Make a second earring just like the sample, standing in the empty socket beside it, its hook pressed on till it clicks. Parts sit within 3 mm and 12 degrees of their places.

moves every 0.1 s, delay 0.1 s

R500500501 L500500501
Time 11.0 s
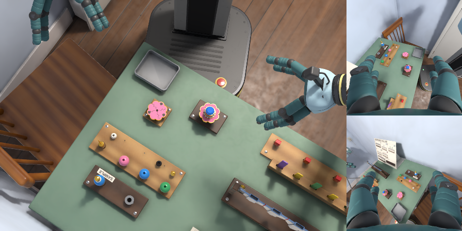C576 R447716347522552418404526491112t519434631i519566631m481566631r481434631e391734433 L547735321419557514520505598112t519566631i519434631m481434631r481566631e622748368

B503503500
B510512500
L502500500 B519524500
B526535500
R507499496 B532543500
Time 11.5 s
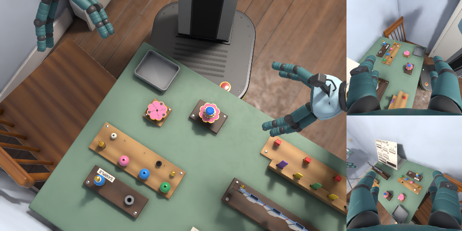C576 R451716341522552417404527491112t519434631i519566631m481566631r481434631e395734429 L552735315419557514521505598112t519566631i519434631m481434631r481566631e626748363

B536546500
B536546500
B532542499
B526534499
B519524500
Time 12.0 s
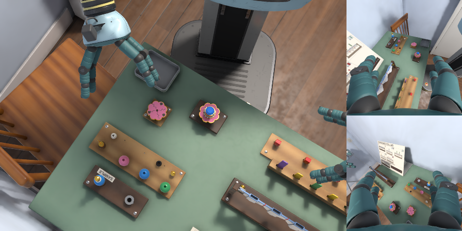C576 R473716318522553418404526491112t519434631i519566631m481566631r481434631e415734407 L574736292419557514521505598112t519566631i519434631m481434631r481566631e646748342

B509512500
hold
hold
hold
hold
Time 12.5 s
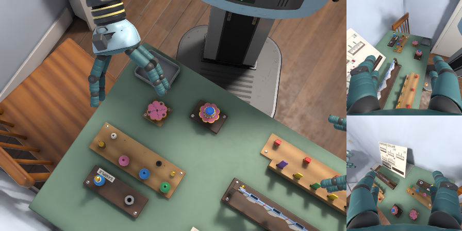C576 R476716315522552418404526491112t519434631i519566631m481566631r481434631e421735401 L576735289419557514521505598112t519566631i519434631m481434631r481566631e652748336

hold
hold
hold
hold
R495508500501501500500t500508500i500492500m500492500r500508500
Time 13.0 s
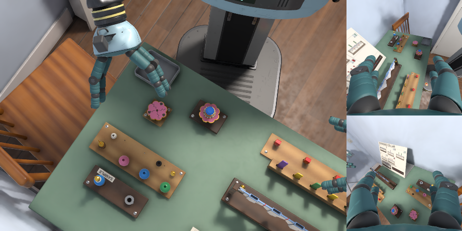C576 R477716315522552418404526491112t519434631i519566631m481566631r481434631e421734401 L577736288419557514521505598112t519566631i519434631m481434631r481566631e652748336

R491518497502502501500t500512500i500488500m500488500r500512500
R486531494504503501500t500511500i500489500m500489500r500511500
R481542493506505502500t500511499i500489499m500489499r500511499
R476552492509508503500t500511500i500489500m500489500r500511500
R472559491511510504500t500511500i500489500m500489500r500511500
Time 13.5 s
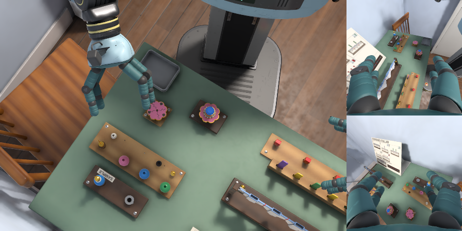C576 R471727312518557420403525496086t519449631i519552631m481552631r481448631e423744400 L577736288419557514521505598112t519566631i519434631m481434631r481566631e652748336

R472562491513511505500t500512500i500488500m500488500r500512500
R472564491514512506500t500512500i500489500m500489500r500511500
R473564493515512506500t500512500i500489500m500489500r500511500
R474565494515513506500t500512500i500488500m500488500r500512500
R475565496515513506500t500512500i500488500m500488500r500512500
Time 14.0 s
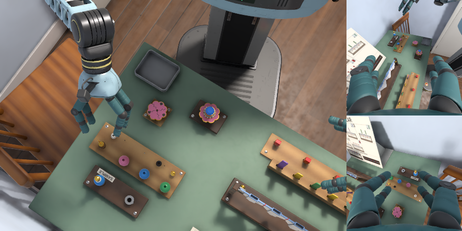C576 R459755308501572431403517516052t519468631i519536631m481536631r481464631e425752404 L577736288419557514521505598112t519566631i519434631m481434631r481566631e652748336

R477566498514512506500t500505500i500488500m500488500r500512500e499499499
R479566500513511505500t500505500i500494500m500494500r500506500e502506496
R483566501512510504500t500503500i500494500m500494500r500506500e506514494
R488560501510509504500t500505499i500495499m500495499r500505499
R492552501508507503500t500509497i500487496m500487496r500513496
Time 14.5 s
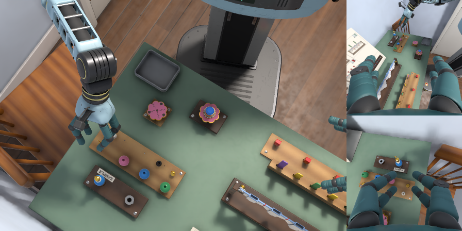C576 R449784307485584448406505535029t519478631i519523631m481523631r481477631e426753404 L577735288419557514521505598112t519566631i519434631m481434631r481566631e652748336

R496540501505504503500t500501500i500499500m500499500r500501500
R498529501503503502500t500498501
R500516501
hold
Ri500501500m500501500r500499500
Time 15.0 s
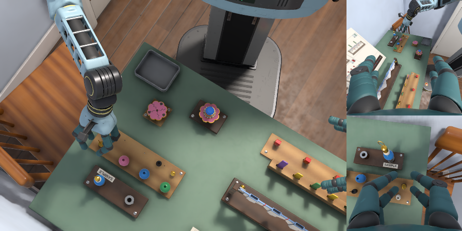C576 R447799307480587455409500540025t519479631i519521631m481521631r481480631e428759402 L577736289419557514521505598112t519566631i519434631m481434631r481566631e652748336

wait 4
R500499502
hold
hold
R500499501
hold
hold
R500504500
R500510500
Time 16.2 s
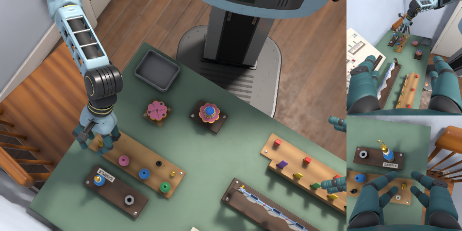C576 R447799307480587455409500541026t519479631i519521631m481521631r481479631e428759402 L577736288419557514521505598112t519566631i519434631m481434631r481566631e652748336

R500515500
R500517500
R500517501
R500516501
R500513501
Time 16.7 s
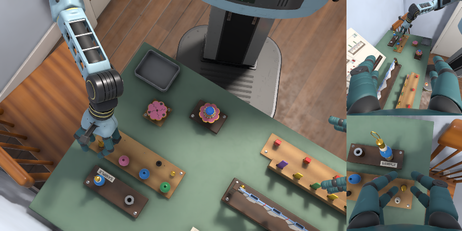C576 R447805306480587455409500541026t519479631i519521631m481521631r481479631e430761402 L577736288419557514521505598112t519566631i519434631m481434631r481566631e652748336

R500510501
hold
hold
hold
hold
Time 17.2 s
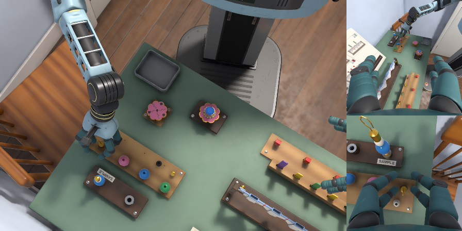C576 R447809306480587455409500541026t519479631i519521631m481521631r481479631e430762403 L577736289419557514521505598112t519566631i519434631m481434631r481566631e652748336

Rt500505500i500495500m500495500r500505500
hold
Rt500505500i500495500m500495500r500505500
Rt500505500i500495500m500495500r500505500
Rt500505500i500495500m500495500r500505500
Rt500505500i500495500m500495500r500505500
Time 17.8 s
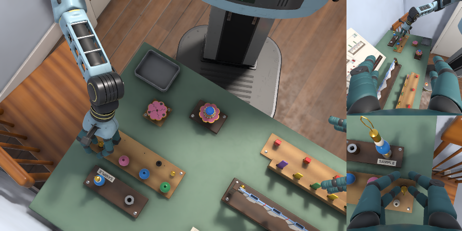C576 R447809306480587455409500541013t519486631i519515631m481515631r481485631e430762403 L577736288419557514521505598112t519566631i519434631m481434631r481566631e652748336

Rt500505500i500495500m500495500r500505500
Rt500505500i500495500m500500499r500500499
Rt500505500i500495500m500500499r500500499
Rt500505500i500495500
R500496500t500501499i500499499m500498499r500503499
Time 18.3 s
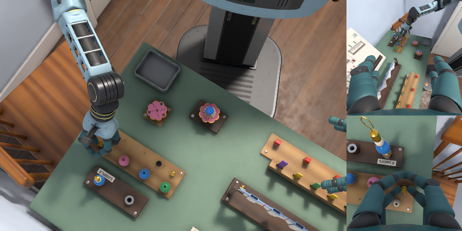C576 R447809306480587455409500541000t519493631i519508631m481514631r481486631e430762403 L577736288419557514521505598112t519566631i519434631m481434631r481566631e652748336

R501488500t500503498i500494497m500492498r500508498
R503482499500499500500i500495497m500493498r500507498
R507479496500498499500t500506497i500491496m500489496r500511496
R514482488500496499500t500502499i500497498m500495498r500505498
R523488480500494500500
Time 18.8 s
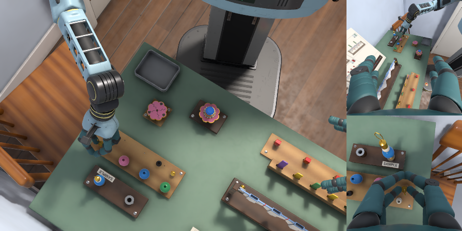C576 R448803305481587454408500539000t519495630i519507630m481513631r481487631e430761402 L577735289419557514521505598112t519566631i519434631m481434631r481566631e652748336

R530494470500492500500e519524464
R534499461500490500500
R533501455500489500500i500496499
R528501452499488500500
R522501453499489500500
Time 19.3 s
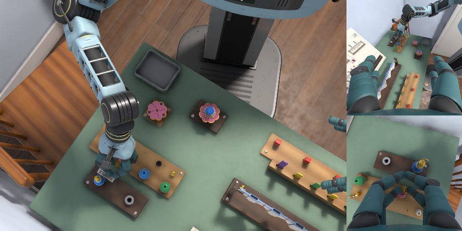C576 R461802289487587453404500527000t519494630i519507630m481513631r481487631e437769386 L577736288419557514521505598112t519566631i519434631m481434631r481566631e652748336

R516501458499491500500
R512501466499494500500
R507501476
R504500485499498500500t500501499i500497498
R501500493
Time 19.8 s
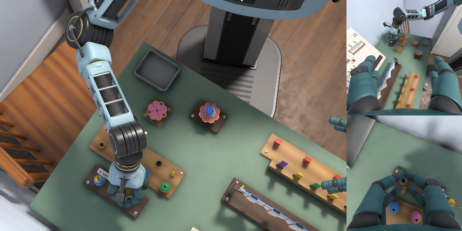C576 R468803273492587452401500516000t519494630i519507630m481513631r481487631e446770371 L577736288419557514521505598112t519566631i519434631m481434631r481566631e652748336

hold
Rt500502499i500497499
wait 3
R499501498t500502500
R498502495
R498503494
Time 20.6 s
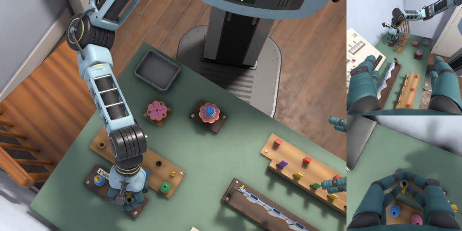C576 R468803272492587452401500515000t519494630i519507630m481513631r481487631e446770369 L577736288419557514521505598112t519566631i519434631m481434631r481566631e652748336

R498503495
R499503498t500502499
R500505500
R500507501
R500508501
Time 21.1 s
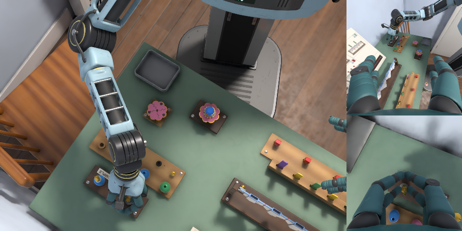C576 R467805269492587452401500515000t519494630i519507630m481513631r481487631e447770368 L577736288419557514521505598112t519566631i519434631m481434631r481566631e652748336

R500507501
R500506502
hold
hold
R500500501
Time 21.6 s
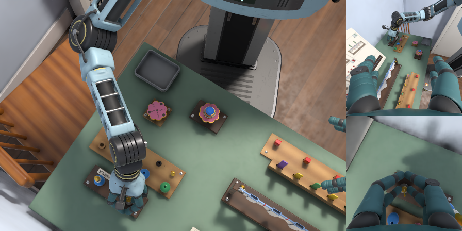C576 R467808269492587451401500515000t519494630i519507630m481513631r481487631e448771368 L577736288419557514521505598112t519566631i519434631m481434631r481566631e652748336

hold
hold
hold
Rt500500499i500498499m500496498r500504498
Rt500492501i500506501m500503500r500497500
Rt500482501i500516501m500512500r500489500
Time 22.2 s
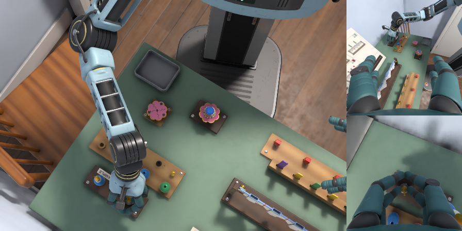C576 R468808269492587452401500515000t519493630i519507630m481513631r481487631e448771368 L577736288419557514521505598112t519566631i519434631m481434631r481566631e652748336

Rt500480501i500520501m500515501r500486501
Rr500488500
Rm500507500
hold
hold
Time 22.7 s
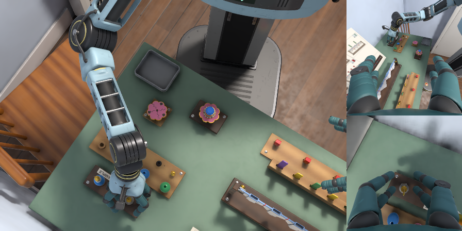C576 R468808269492587452401500515039t519472631i519527631m481528631r481472631e448771368 L577736288419557514521505598112t519566631i519434631m481434631r481566631e652748336

R500499504
R500497511499500500500e498504508
R502495521499499500500
R506493531499498500500
R512493535499497500500
R519493533499496500500
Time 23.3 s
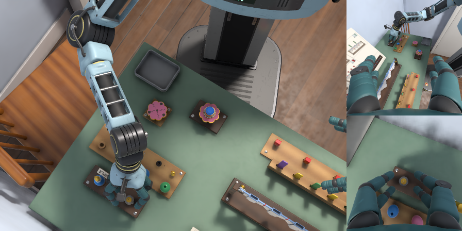C576 R468807275493587450401500515039t519472631i519528631m481528631r481472631e445772373 L577736288419557514521505598112t519566631i519434631m481434631r481566631e652748336

R521494527
R520495519500498500500
R514496512
R508498506
hold
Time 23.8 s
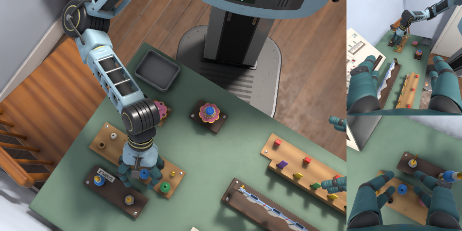C576 R476804286494586449401500511039t519472631i519528631m481528631r481472631e443773380 L577736288419557514521505598112t519566631i519434631m481434631r481566631e652748336

hold
hold
R500505501
R500511501500499500500
R500515501
R500515501
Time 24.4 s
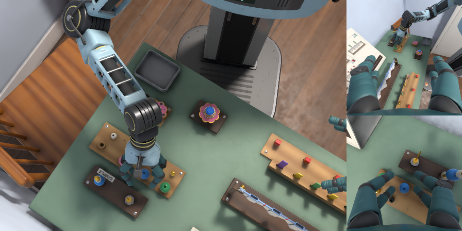C576 R477806286495586449401500510039t519472631i519528631m481528631r481472631e443773380 L577736288419557514521505598112t519566631i519434631m481434631r481566631e652748336

R500512501
R500509502
R500505502
hold
hold
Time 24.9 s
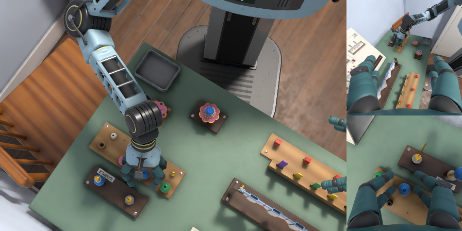C576 R477811286495586449400500510039t519472631i519528631m481528631r481472631e443774381 L577736288419557514521505598112t519566631i519434631m481434631r481566631e652748336

hold
Rt500506500i500494500m500495500r500505500
R500499500
Rt500506500m500495500r500505500
Rt500505500i500494500m500495500r500505500
Rm500495500r500505500
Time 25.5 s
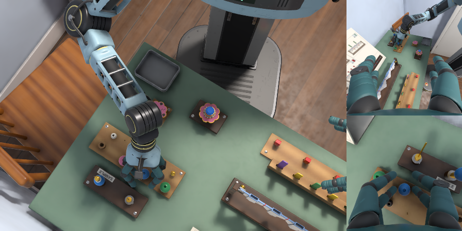C576 R477811286495586449400500510029t519478631i519523631m481524631r481476631e444774381 L577736288419557514521505598112t519566631i519434631m481434631r481566631e652748336

Rt500503499i500496499m500496499r500504499
R500499501t500508497i500489496m500489497r500511497
R499493501t500501500i500499500m500497500r500503500
R498486499500501500500t500498501i500502501e502499496
R495479494e502497491
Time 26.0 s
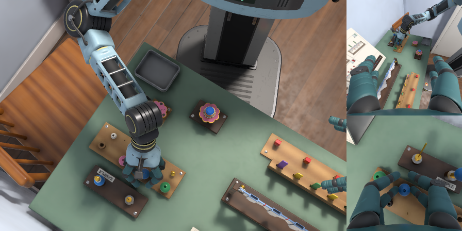C576 R477811286495586449400500510012t519485630i519514629m481520631r481480631e443774381 L577736288419557514521505598112t519566631i519434631m481434631r481566631e652748336

R492474488500502499500m500497500r500503500e503495486
R487470482500503500500i500501500
R484467478500504500500m500496499r500504499
R483468477
R485472480500503500500
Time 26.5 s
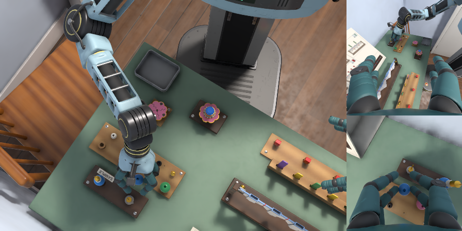C576 R473799280494586450401500513021t519481631i519518631m481520632r481480632e444771375 L577736288419557514521505598112t519566631i519434631m481434631r481566631e652748336

R489479485m500496499r500504499
R493484490r500505499
R495490495m500495499
Rm500495498r500505498
R499498500
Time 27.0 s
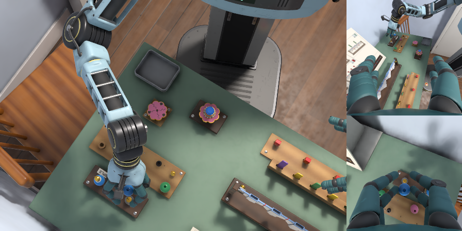C576 R469791273492586450401500516021t519481631i519518631m481520632r481480632e445767368 L577736288419557514521505598112t519566631i519434631m481434631r481566631e652748336

Rr500505498
Rm500495498r500506498
R500500500m500494498
R499500495
R498501491r500506498
R498501490
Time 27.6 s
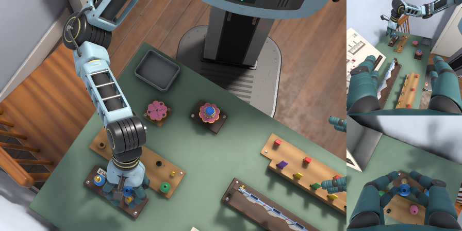C576 R468790273492586450401500516021t519481631i519518631m481520631r481480631e445767368 L577736288419557514521505598112t519566631i519434631m481434631r481566631e652748336

R499503493r500507498
R499503496m500493498
R499505499
R499509501
R500514502
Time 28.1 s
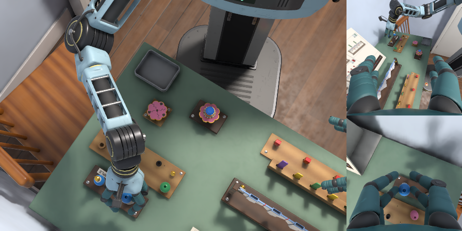C576 R468792269492586450401500516021t519481631i519518631m481520631r481480631e446766366 L577736288419557514521505598112t519566631i519434631m481434631r481566631e652748336

R500518501
R500521501m500492498r500508498
R500521501e505509504
R500518502
R500513502
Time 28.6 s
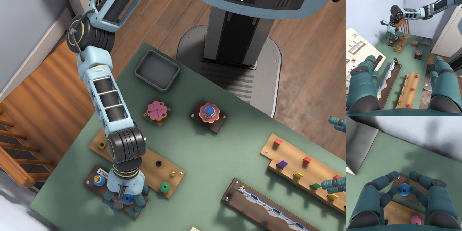C576 R468800269492586450401500516021t519481631i519518631m481519631r481481631e447769367 L577736288419557514521505598112t519566631i519434631m481434631r481566631e652748336

R500508501
Rm500492498
R500501501r500509498
Rm500491498
hold
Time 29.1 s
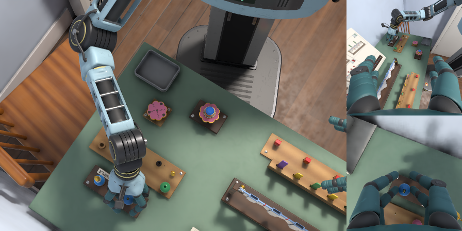C576 R468803269492586450401500516021t519481631i519518631m481519631r481481631e448770368 L577736288419557514521505598112t519566631i519434631m481434631r481566631e652748336

hold
Rt500493500i500508500m500499499r500501498
Rm500501499r500499498
Rm500502498r500498498
Ri500503500m500502499r500498499
Rm500503499r500497499
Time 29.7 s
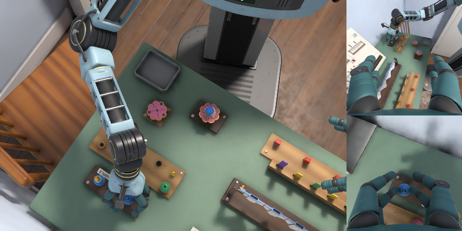C576 R468804269492586450401500516034t519475631i519525631m481521631r481479630e448770368 L577736288419557514521505598112t519566631i519434631m481434631r481566631e652748336

Rm500504501r500496501
R500496503500501500500m500504501r500496501
R501491507500502500500
R503488515500505500500
R506490526500507500500
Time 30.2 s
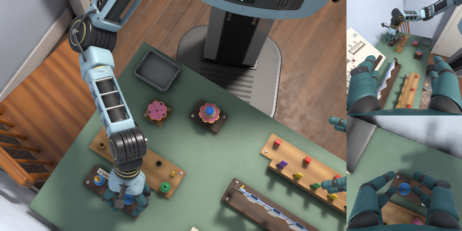C576 R468802270492586450401500517035t519474631i519526631m481525631r481475631e448770368 L577736288419557514521505598112t519566631i519434631m481434631r481566631e652748336

R507496538500511500500
R506501548501515500500
R500505553501518500500e485501528
R492507554502520499500e482497531
R482509553502520499500
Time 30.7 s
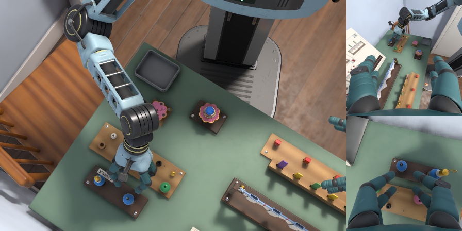C576 R470801286483586452406500534036t519474631i519526631m481526631r481474631e443772378 L577736289419557514521505598112t519566631i519434631m481434631r481566631e652748336

R474509550502519499500
R471508545502517500500
R472506538502514500500
R475505530501511500500
R480504522501507500500
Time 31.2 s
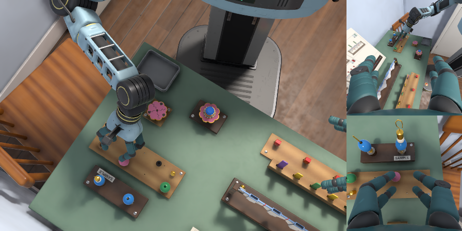C576 R460804307472587459418501557036t519474631i519526631m481526631r481474631e435768393 L577735289419557514521505598112t519566631i519434631m481434631r481566631e652748336

R487503515501504500500
R493501508
hold
hold
hold
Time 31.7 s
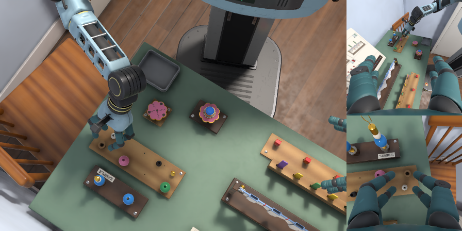C576 R454806313470588462422500563036t519474631i519526631m481526631r481474631e431764399 L577736288419557514521505598112t519566631i519434631m481434631r481566631e652748336

hold
R500503502t500502500i500497500m500497500r500502500
R500507502t500505499i500493499m500493499r500506499
R500510501t500502500i500498500m500498500r500501500
R500511501t500505499i500493499m500493499r500506499
R500512501t500501500i500498500m500498500r500501500
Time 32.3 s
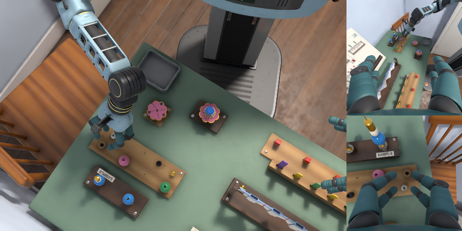C576 R454808313470588462422500563028t519478631i519522631m481522631r481477630e431764399 L577736289419557514521505598112t519566631i519434631m481434631r481566631e652748336

R500512501i500501500m500501500r500500501
R500509501t500499501r500499501
R500506501
Rt500499500i500501500
hold
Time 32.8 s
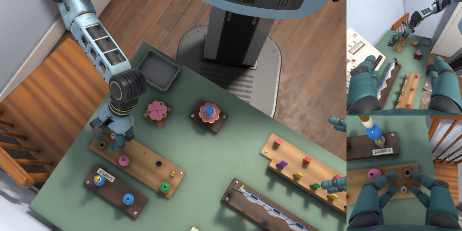C576 R454812313470588462422500563028t519478631i519522631m481522631r481478631e432765400 L577736288419557514521505598112t519566631i519434631m481434631r481566631e652748336

R501500501
hold
hold
R500500501
hold
hold
R499501501
Rr500499500
hold
hold
R500502501m500500501
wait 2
Rt500505500i500496500m500496500r500504500
Rm500495500
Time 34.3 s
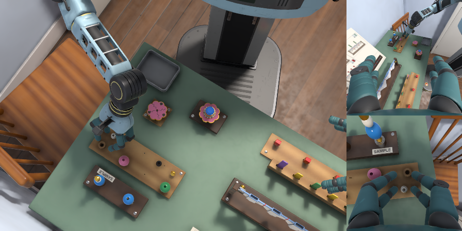C576 R454812313470588462422500563028t519478631i519522631m481522631r481478631e432765400 L577736289419557514521505598112t519566631i519434631m481434631r481566631e652748336

R500503500t500505500i500496500
Rt500505500i500496500m500495500r500505500
Rt500505500i500496500m500495500r500504500
Rt500505500i500496500r500504500
Rt500505500i500496500m500499500r500504500
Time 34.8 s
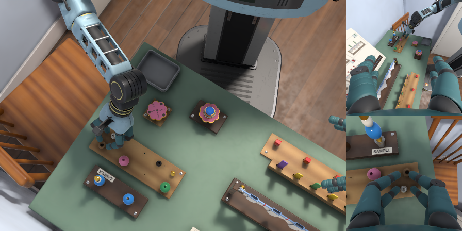C576 R454812313469588463422500563014t519486631i519516631m481521631r481483631e432765400 L577735289419557514521505598112t519566631i519434631m481434631r481566631e652748336

Rt500505500i500496500r500504500
Rt500505500i500496500r500504500
R500503500499501500500t500505500i500496500m500499500r500504500
Rt500504500i500496500m500499500r500505500
Rt500503500i500496500
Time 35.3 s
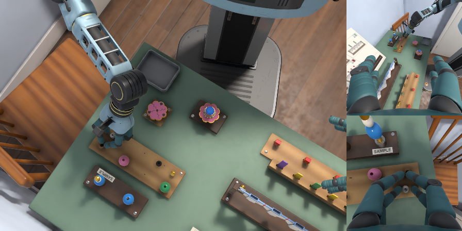C576 R454812313469588463422500563001t519494631i519511631m481522631r481488631e433766400 L577736289419557514521505598112t519566631i519434631m481434631r481566631e652748336

Ri500496500m500499500r500499500
Ri500496500
R499502501i500497500r500501500
R500495500500499500500t500504498i500495497m500494498r500505498
R501487497500498500500m500494499
R504479488499495500500i500495498r500505499
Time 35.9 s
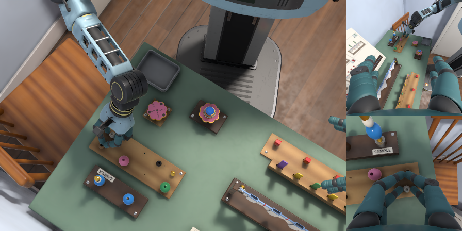C576 R454812313469588463422499563000t519495631i519508631m481520631r481491630e433766399 L577736288419557514521505598112t519566631i519434631m481434631r481566631e652748336

R507475479499491500500
R511475467499487500500e508507473
R514477458500483500500t500504499i500495498r500501500e512509466
R517479453500481500500
R517480452499479500500t500503499m500499500
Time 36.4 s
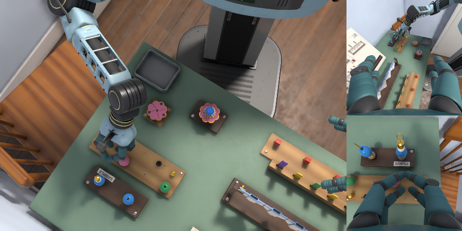C576 R458802300476588458413500549000t519496631i519508631m481516630r481495629e434767391 L577735289419557514521505598112t519566631i519434631m481434631r481566631e652748336

R517481453499480500500r500501500
R516481455499481499500
R514483459499484499500t500503498
R512485465499487500500
R510488473499491500500
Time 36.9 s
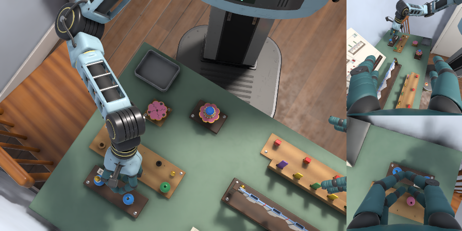C576 R466794280489588454403500523000t519496631i519508631m481515630r481496629e440766374 L577736288419557514521505598112t519566631i519434631m481434631r481566631e652748336

R507491481
R504495490499497500500t500502499i500496498
R501497496499499500500
hold
R500500501
hold
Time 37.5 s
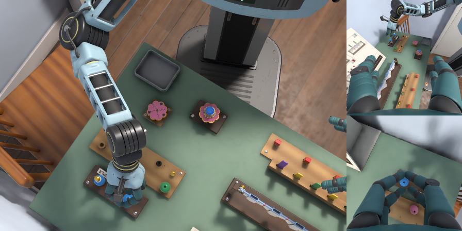C576 R468791273492588452401500516000t519495631i519508631m481515630r481496629e444765367 L577735289419557514521505598112t519566631i519434631m481434631r481566631e652748336

R500500502
R498502508t500497499i500501499m500501500r500496500
R494505516500502500500t500488500i500510500m500504500r500488501
R490509528500504500500t500482500i500515500m500506501r500483501e489506524
R487512538500505500500i500514501m500506501r500486501
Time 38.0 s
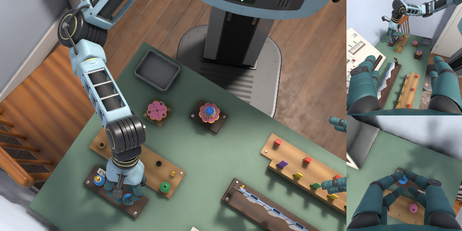C576 R467793276491587452402500517008t519488631i519512630m481517630r481490630e442765369 L577736288419557514521505598112t519566631i519434631m481434631r481566631e652748336

R484516547500507500500r500491501
R481519554500509500500t500498500i500503500
R480520556500510500500
R481520556501510500500
R483517550501509500500t500501500i500499500e482481544
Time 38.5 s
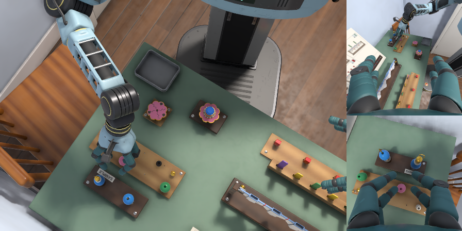C576 R459800297486587453404500529029t519477631i519523631m481522631r481478631e433765388 L577735289419557514521505598112t519566631i519434631m481434631r481566631e652748336

R486514542501507500500
R489511532
R492508523501503500500
R496505513
hold
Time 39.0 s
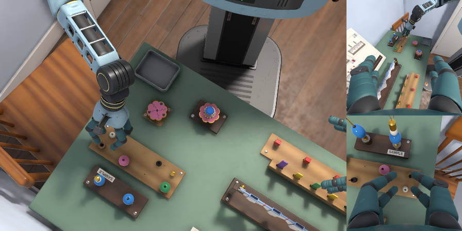C576 R454806312482587454407500537028t519478631i519522631m481522631r481478631e427755404 L577735289419557514521505598112t519566631i519434631m481434631r481566631e652748336

R500500502
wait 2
R500505502
R501510502
R501515502
R500515501
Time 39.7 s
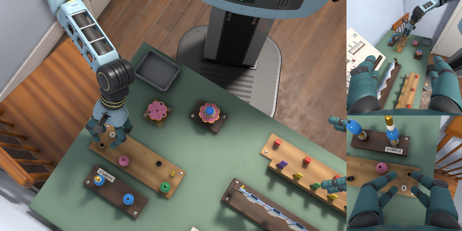C576 R454808313482587455407500537028t519478631i519522631m481522631r481478631e426755405 L577735289419557514521505598112t519566631i519434631m481434631r481566631e652748336

R500512501
R500508501
R500504501
hold
hold
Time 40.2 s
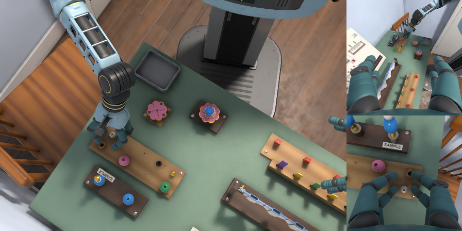C576 R454812313482587455407500537028t519478631i519522631m481522631r481478631e427757405 L577735289419557514521505598112t519566631i519434631m481434631r481566631e652748336

hold
Rt500504500i500495500m500495500r500505500
hold
R500500501t500504500i500495500
Rt500504500i500495500m500495500r500505500
Rt500504500i500495500m500495500r500505500
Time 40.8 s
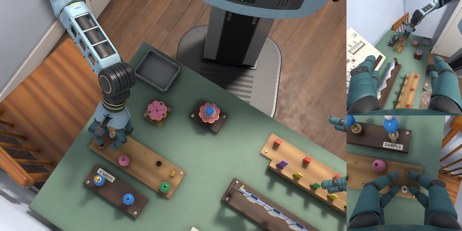C576 R454812313482587455407500537019t519482631i519517631m481518631r481481631e427757405 L577736289419557514521505598112t519566631i519434631m481434631r481566631e652748336

Rt500504500i500495500m500495500r500505500
Rt500504500i500495500m500495500r500505500
Rt500504500i500495500m500495500r500506500
Rt500504500i500495500m500501500r500501499
Rt500504500i500495500m500501499r500501499
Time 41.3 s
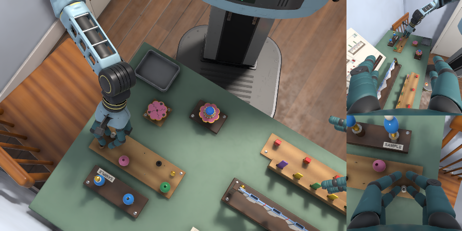C576 R454812313482587455407500537006t519488631i519510631m481513632r481485632e427757405 L577735289419557514521505598112t519566631i519434631m481434631r481566631e652748336

Rt500504500i500495500m500501499
Rt500504500
Rt500504500r500501500
Rt500501499i500497498m500497499r500504499
Rt500502498i500495497m500495498r500506498
hold
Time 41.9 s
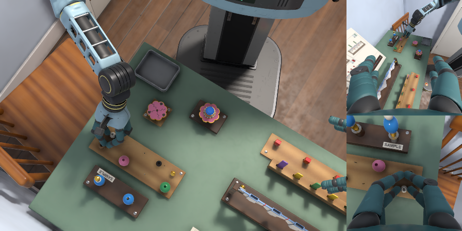C576 R454812313482587455407500537000t519493631i519506632m481514631r481484631e427757405 L577736289419557514521505598112t519566631i519434631m481434631r481566631e652748336

Rt500503499i500494498m500495499r500506498
hold
hold
R500492499500499500500i500495498
R502483496
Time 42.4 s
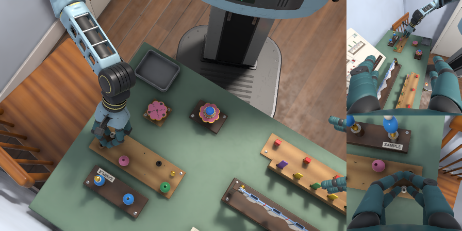C576 R454812313482588455407500537000t519492631i519505631m481513631r481486631e427757405 L577736289419557514521505598112t519566631i519434631m481434631r481566631e652748336

R505475484500497500500
R510473472500495500500
R515473456499493500500
R520475446499491500500
R522475440499489500500t500502499i500496498
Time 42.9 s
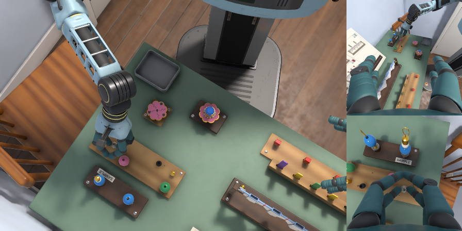C576 R458802302485588454405500531000t519492631i519505631m481513631r481486631e430761397 L577735289419557514521505598112t519566631i519434631m481434631r481566631e652748336

R522476440499489500500
R520479446499491500500
R517482455499493500500
R513486466499495500500
R509490476499497500500
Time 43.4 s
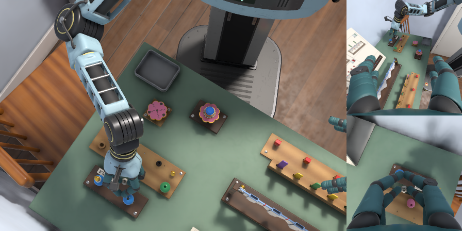C576 R467793278491588453402500518000t519492631i519505631m481513631r481486631e440766373 L577736288419557514521505598112t519566631i519434631m481434631r481566631e652748336

R504494487
hold
R500499500
hold
hold
R499500496
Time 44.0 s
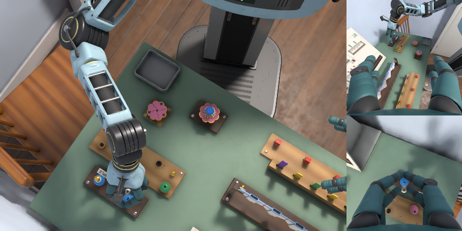C576 R468791273492588452401500516000t519492631i519505631m481513631r481486631e444765367 L577736289419557514521505598112t519566631i519434631m481434631r481566631e652748336

R498501492t500502499
R498501491
R499502493
R499504497i500497498e505503498
R499505500e504504500
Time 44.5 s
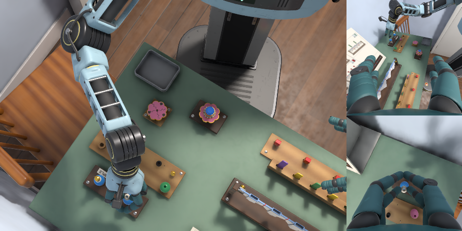C576 R468792269492588452401500516000t519492631i519505631m481513631r481486631e445764365 L577736288419557514521505598112t519566631i519434631m481434631r481566631e652748336

R499508501
R500510501
R500511501
R500510501
R500508501
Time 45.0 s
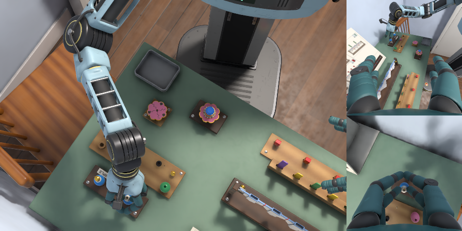C576 R468796269492587452401500516000t519492630i519505630m481513631r481486631e446766365 L577736288419557514521505598112t519566631i519434631m481434631r481566631e652748336

R500505501
hold
hold
R500500501
hold
hold
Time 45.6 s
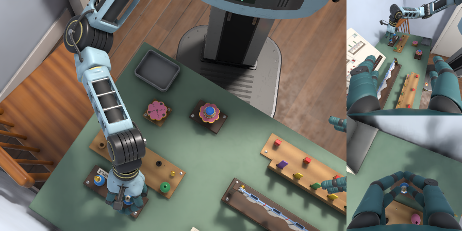C576 R468798269492587452401500516000t519492630i519505630m481513631r481486631e446766366 L577736288419557514521505598112t519566631i519434631m481434631r481566631e652748336

hold
Rt500501500i500498499m500496499r500504499
Rt500496500i500504500m500500499r500501500
Rt500490501i500512501m500504500r500497501
Rt500488500i500514500m500506500r500495500
Rr500495500
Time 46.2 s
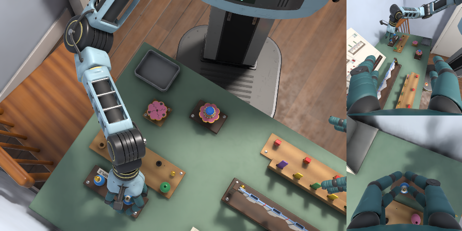C576 R468798269492587452401500516009t519486631i519511631m481515631r481485631e446766366 L577736288419557514521505598112t519566631i519434631m481434631r481566631e652748336

Rt500496500i500506500r500497500
hold
hold
R500496501500499500500t500501500i500500501
R501488502500498500500
R504481502500497500500i500499500
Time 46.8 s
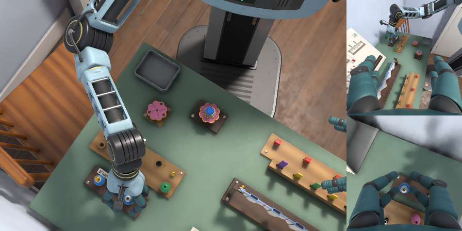C576 R468798269492588452401500516023t519480631i519520631m481519631r481481631e446766366 L577736288419557514521505598112t519566631i519434631m481434631r481566631e652748336

R509479504500496500500
R517483505500495500500
R525493507500494500500
R533504510500492500500
R541513512500490500500e511512500
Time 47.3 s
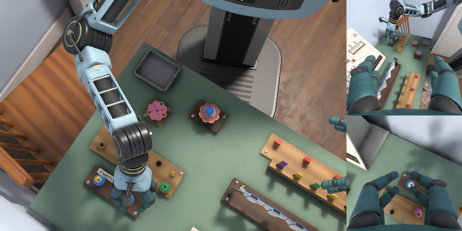C576 R474791271496587452400500509022t519481631i519519631m481519631r481481631e446765364 L577736288419557514521505598112t519566631i519434631m481434631r481566631e652748336

R544517513500489500500
R542516512500491500500
R535514510500493499500
R526510508500495499500
R517507506
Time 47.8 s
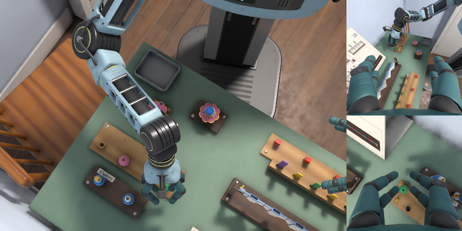C576 R492798275502587451400500495022t519481631i519519631m481519631r481481631e450769364 L577736288419557514521505598112t519566631i519434631m481434631r481566631e652748336

R509503504
hold
hold
hold
R500500504500496500500
R501501508500491500500
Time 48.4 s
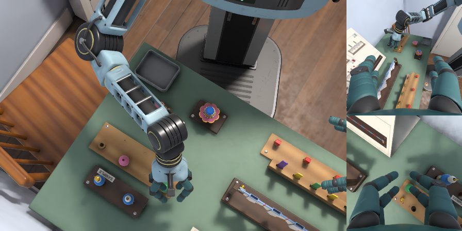C576 R496799276503587452400500493022t519481631i519519631m481519631r481481631e452771364 L577736288419557514521505598112t519566631i519434631m481434631r481566631e652748336

R502502512500484500500
R502502514500478500500
R503502516500472500500
R503503517500468500500e485495513
R503504518500467499500e487496512
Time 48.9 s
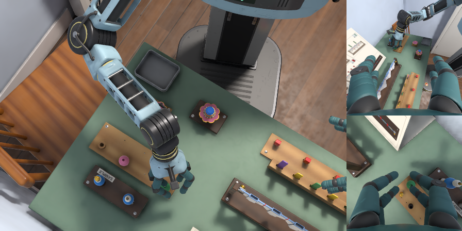C576 R497800281515588454405500469022t519481631i519519631m481519631r481481631e447769368 L577736288419557514521505598112t519566631i519434631m481434631r481566631e652748336

R503505516500469499500
R502507512500474499500
R502509508500480500500
R501512505500487500500
R500514503
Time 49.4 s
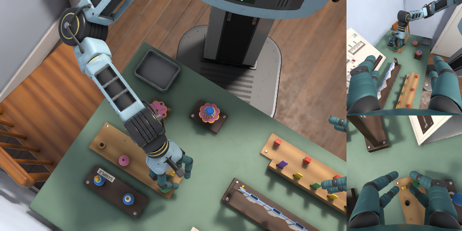C576 R499803287533587464427500432022t519481631i519519631m481519631r481481631e442768372 L577736288419557514521505598112t519566631i519434631m481434631r481566631e652748336

R500516502
R500515501500499500500
R500511501
hold
hold
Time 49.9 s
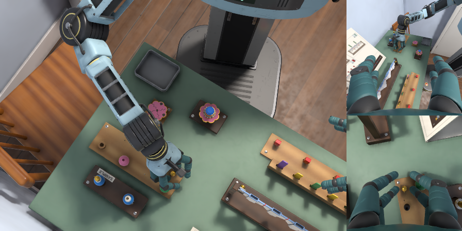C576 R499810288535587467431500427022t519481631i519519631m481519631r481481631e443769373 L577736288419557514521505598112t519566631i519434631m481434631r481566631e652748336

hold
hold
hold
R499498501
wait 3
Rt500505500i500495500m500495500r500505500
hold
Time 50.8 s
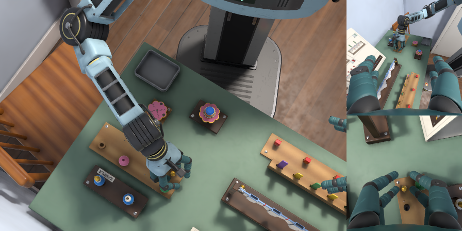C576 R499810288535587467431500427022t519481631i519519631m481519631r481481631e443769373 L577736288419557514521505598112t519566631i519434631m481434631r481566631e652748336

R501499501t500505500i500495500m500495500r500505500
Rt500505500i500495500m500495500r500505500
Rt500505500i500495500m500495500r500505500
Rt500505500i500495500m500495500r500505500
Rt500505500i500495500m500495500r500505500
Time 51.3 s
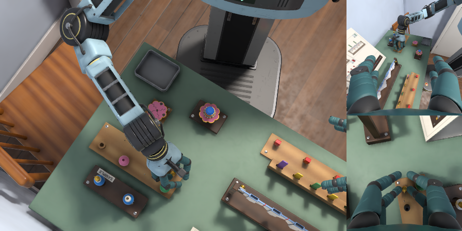C576 R499810288535587467431500427007t519488631i519512631m481512631r481488631e443769373 L577736288419557514521505598112t519566631i519434631m481434631r481566631e652748336

Rt500505500i500495500m500495500r500505500
R499499501t500505500i500495500m500495500r500505500
R499492501t500502499i500497499m500497499r500503499
R496484501t500504497i500492496m500493496r500508496
R487476500500498500500t500502498i500495497m500496497r500505497
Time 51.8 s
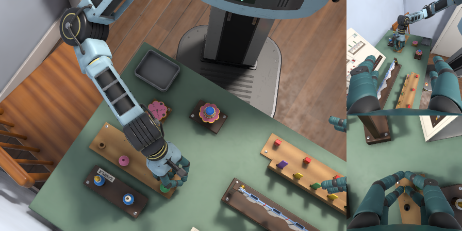C576 R499809288535587467431500427000t519494631i519507632m481508632r481493632e443769373 L577736288419557514521505598112t519566631i519434631m481434631r481566631e652748336

R476474498500496500500m500496498r500504498
R463473493500493500500
R453474489500492500500
R450475481500491500500
R453476476500491500500
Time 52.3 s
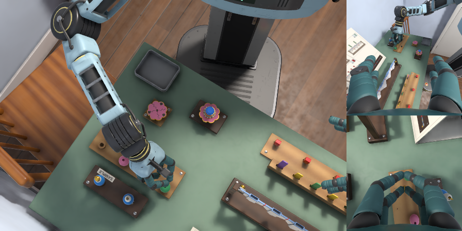C576 R487798285537587469436500423000t519494630i519506631m481507630r481494631e438763372 L577736289419557514521505598112t519566631i519434631m481434631r481566631e652748336

R461478473500492500500
R469482475500494500500t500502499i500497498m500497498r500502498
R478486480500496500500
R484490486
R491494493500499501500r500503499
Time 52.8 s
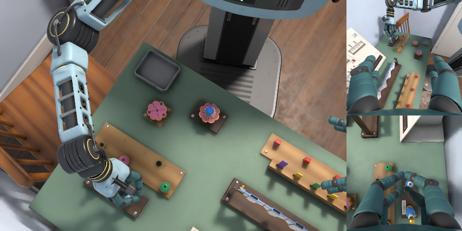C576 R471789274541587474446501416000t519494630i519507630m481507630r481494630e439756364 L577736288419557514521505598112t519566631i519434631m481434631r481566631e652748336

hold
R499499500
Rm500498499
hold
R501500501
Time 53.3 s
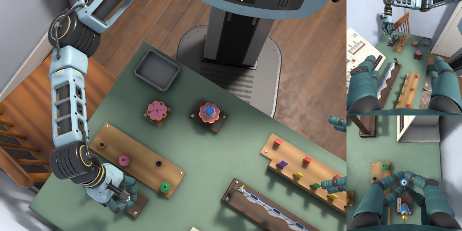C576 R468788272541588474446500416000t519494630i519507630m481507630r481494630e440754362 L577736288419557514521505598112t519566631i519434631m481434631r481566631e652748336

R504500499m500497499
R507500497499500500500
R508501496
R506502497
R504504499
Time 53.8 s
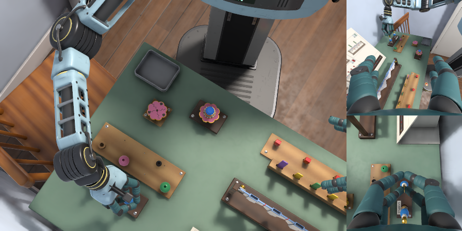C576 R471789271541587474446500416000t519494630i519507630m481507630r481494630e441755361 L577736288419557514521505598112t519566631i519434631m481434631r481566631e652748336

R501507500
R500508501
R500508502
R500508502
R500507502
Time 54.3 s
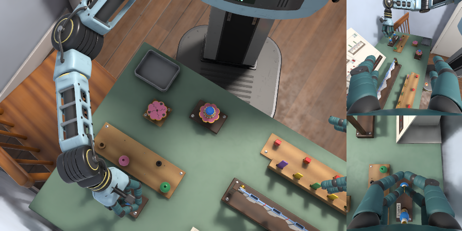C576 R471792271541587474446500416000t519494630i519507630m481507630r481494630e442756361 L577736288419557514521505598112t519566631i519434631m481434631r481566631e652748336

R500507501
R500507500
R500507500
R500508501
R500508501
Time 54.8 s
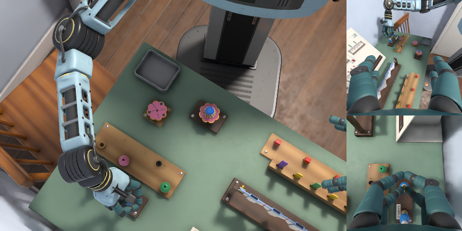C576 R471793271541587473446499416000t519494630i519507630m481507630r481494630e442756361 L577735289419557514521505598112t519566631i519434631m481434631r481566631e652748336

R499508501
hold
hold
hold
R500504500
R500501501
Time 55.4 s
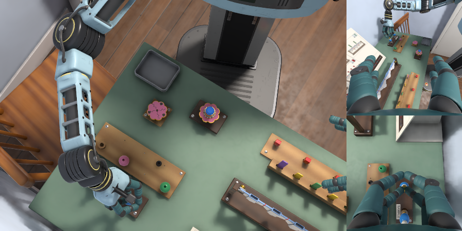C576 R471794271541587473446499416000t519494630i519507630m481507630r481494630e442756361 L577735289419557514521505598112t519566631i519434631m481434631r481566631e652748336

R500497501
R500494501
R500493501
R500493502m500496499r500504499
R500495502
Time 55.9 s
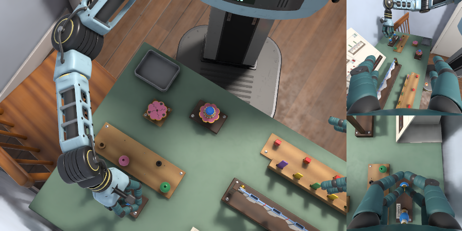C576 R471792270541587474446500416000t519494630i519507630m481507630r481493630e442756361 L577736288419557514521505598112t519566631i519434631m481434631r481566631e652749336

hold
hold
hold
R500502501
R500504501
R500505501
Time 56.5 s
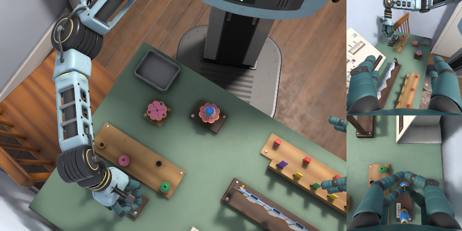C576 R471792271541587474446500416000t519494630i519507630m481507631r481493631e442755361 L577735288419557514521505598112t519566631i519434631m481434631r481566631e652748336

R500503501
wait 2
R500500502t500501500i500497499
Rt500498500i500500499m500499499r500501499
Rt500493500i500506500m500505500r500495500
Rt500491501i500509501m500508501r500491501
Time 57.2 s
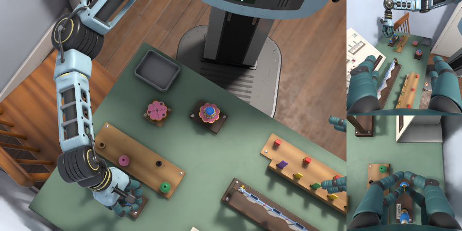C576 R471793271541587474446500416000t519492630i519507630m481508630r481493631e442756361 L577735288419557514521505598112t519566631i519434631m481434631r481566631e652748336

Rm500509501r500491501
Rm500506501
Rm500503500r500497500
hold
hold
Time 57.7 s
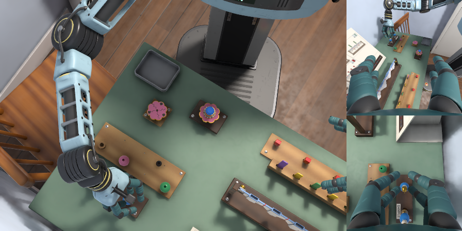C576 R471793271541587474446500416015t519484631i519515631m481516631r481484631e442756361 L577735288419557514521505598112t519566631i519434631m481434631r481566631e652748336

R496497504500502500500e500502502
R491494508500505500500e496502507
R486490515500509500500
R482487520501514500500
R480484524501519500500
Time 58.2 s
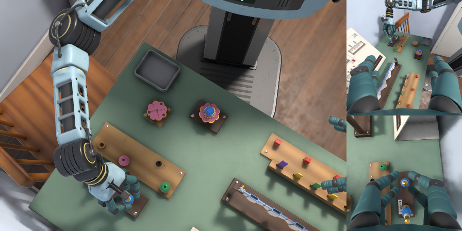C576 R468791274539587471440500420015t519484631i519516631m481516631r481484631e440757364 L577736288419557514521505598112t519566631i519434631m481434631r481566631e652748336

R480482527501522500500
R483481530501524500500
R487482531501523500500
R491484530501520500500
R494486527501516500500
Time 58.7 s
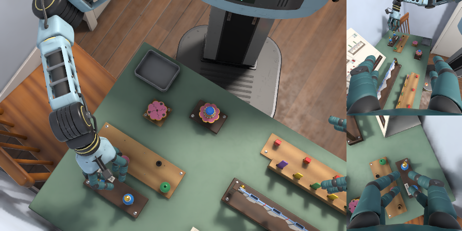C576 R460783285527588460417500444015t519484631i519516631m481516631r481484631e430754379 L577735289419557514521505598112t519566631i519434631m481434631r481566631e652748336

R496489522501511500500
R498492516501507500500
R499495510
hold
R500499502500500500500
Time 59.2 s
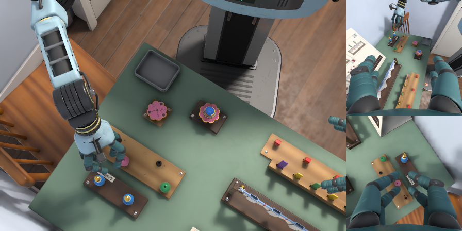C576 R458779293521588458410500456015t519484631i519516631m481516631r481484631e426749387 L577735289419557514521505598112t519566631i519434631m481434631r481566631e652748336

hold
hold
hold
hold
hold
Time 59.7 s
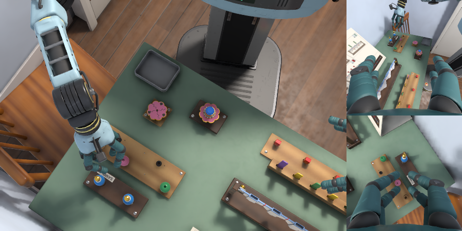C576 R458779293521588458410500456015t519484631i519516631m481516631r481484631e426749388 L577735289419557514521505598112t519566631i519434631m481434631r481566631e652748336

hold
hold
hold
hold
hold
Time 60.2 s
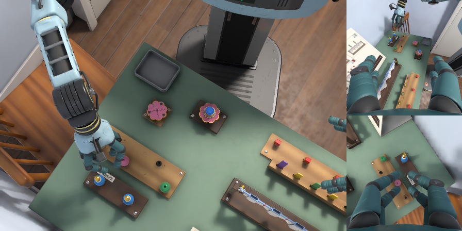C576 R458779293521588458410500456015t519484631i519516631m481516631r481484631e426749388 L577736288419557514521505598112t519566631i519434631m481434631r481566631e652748336

done
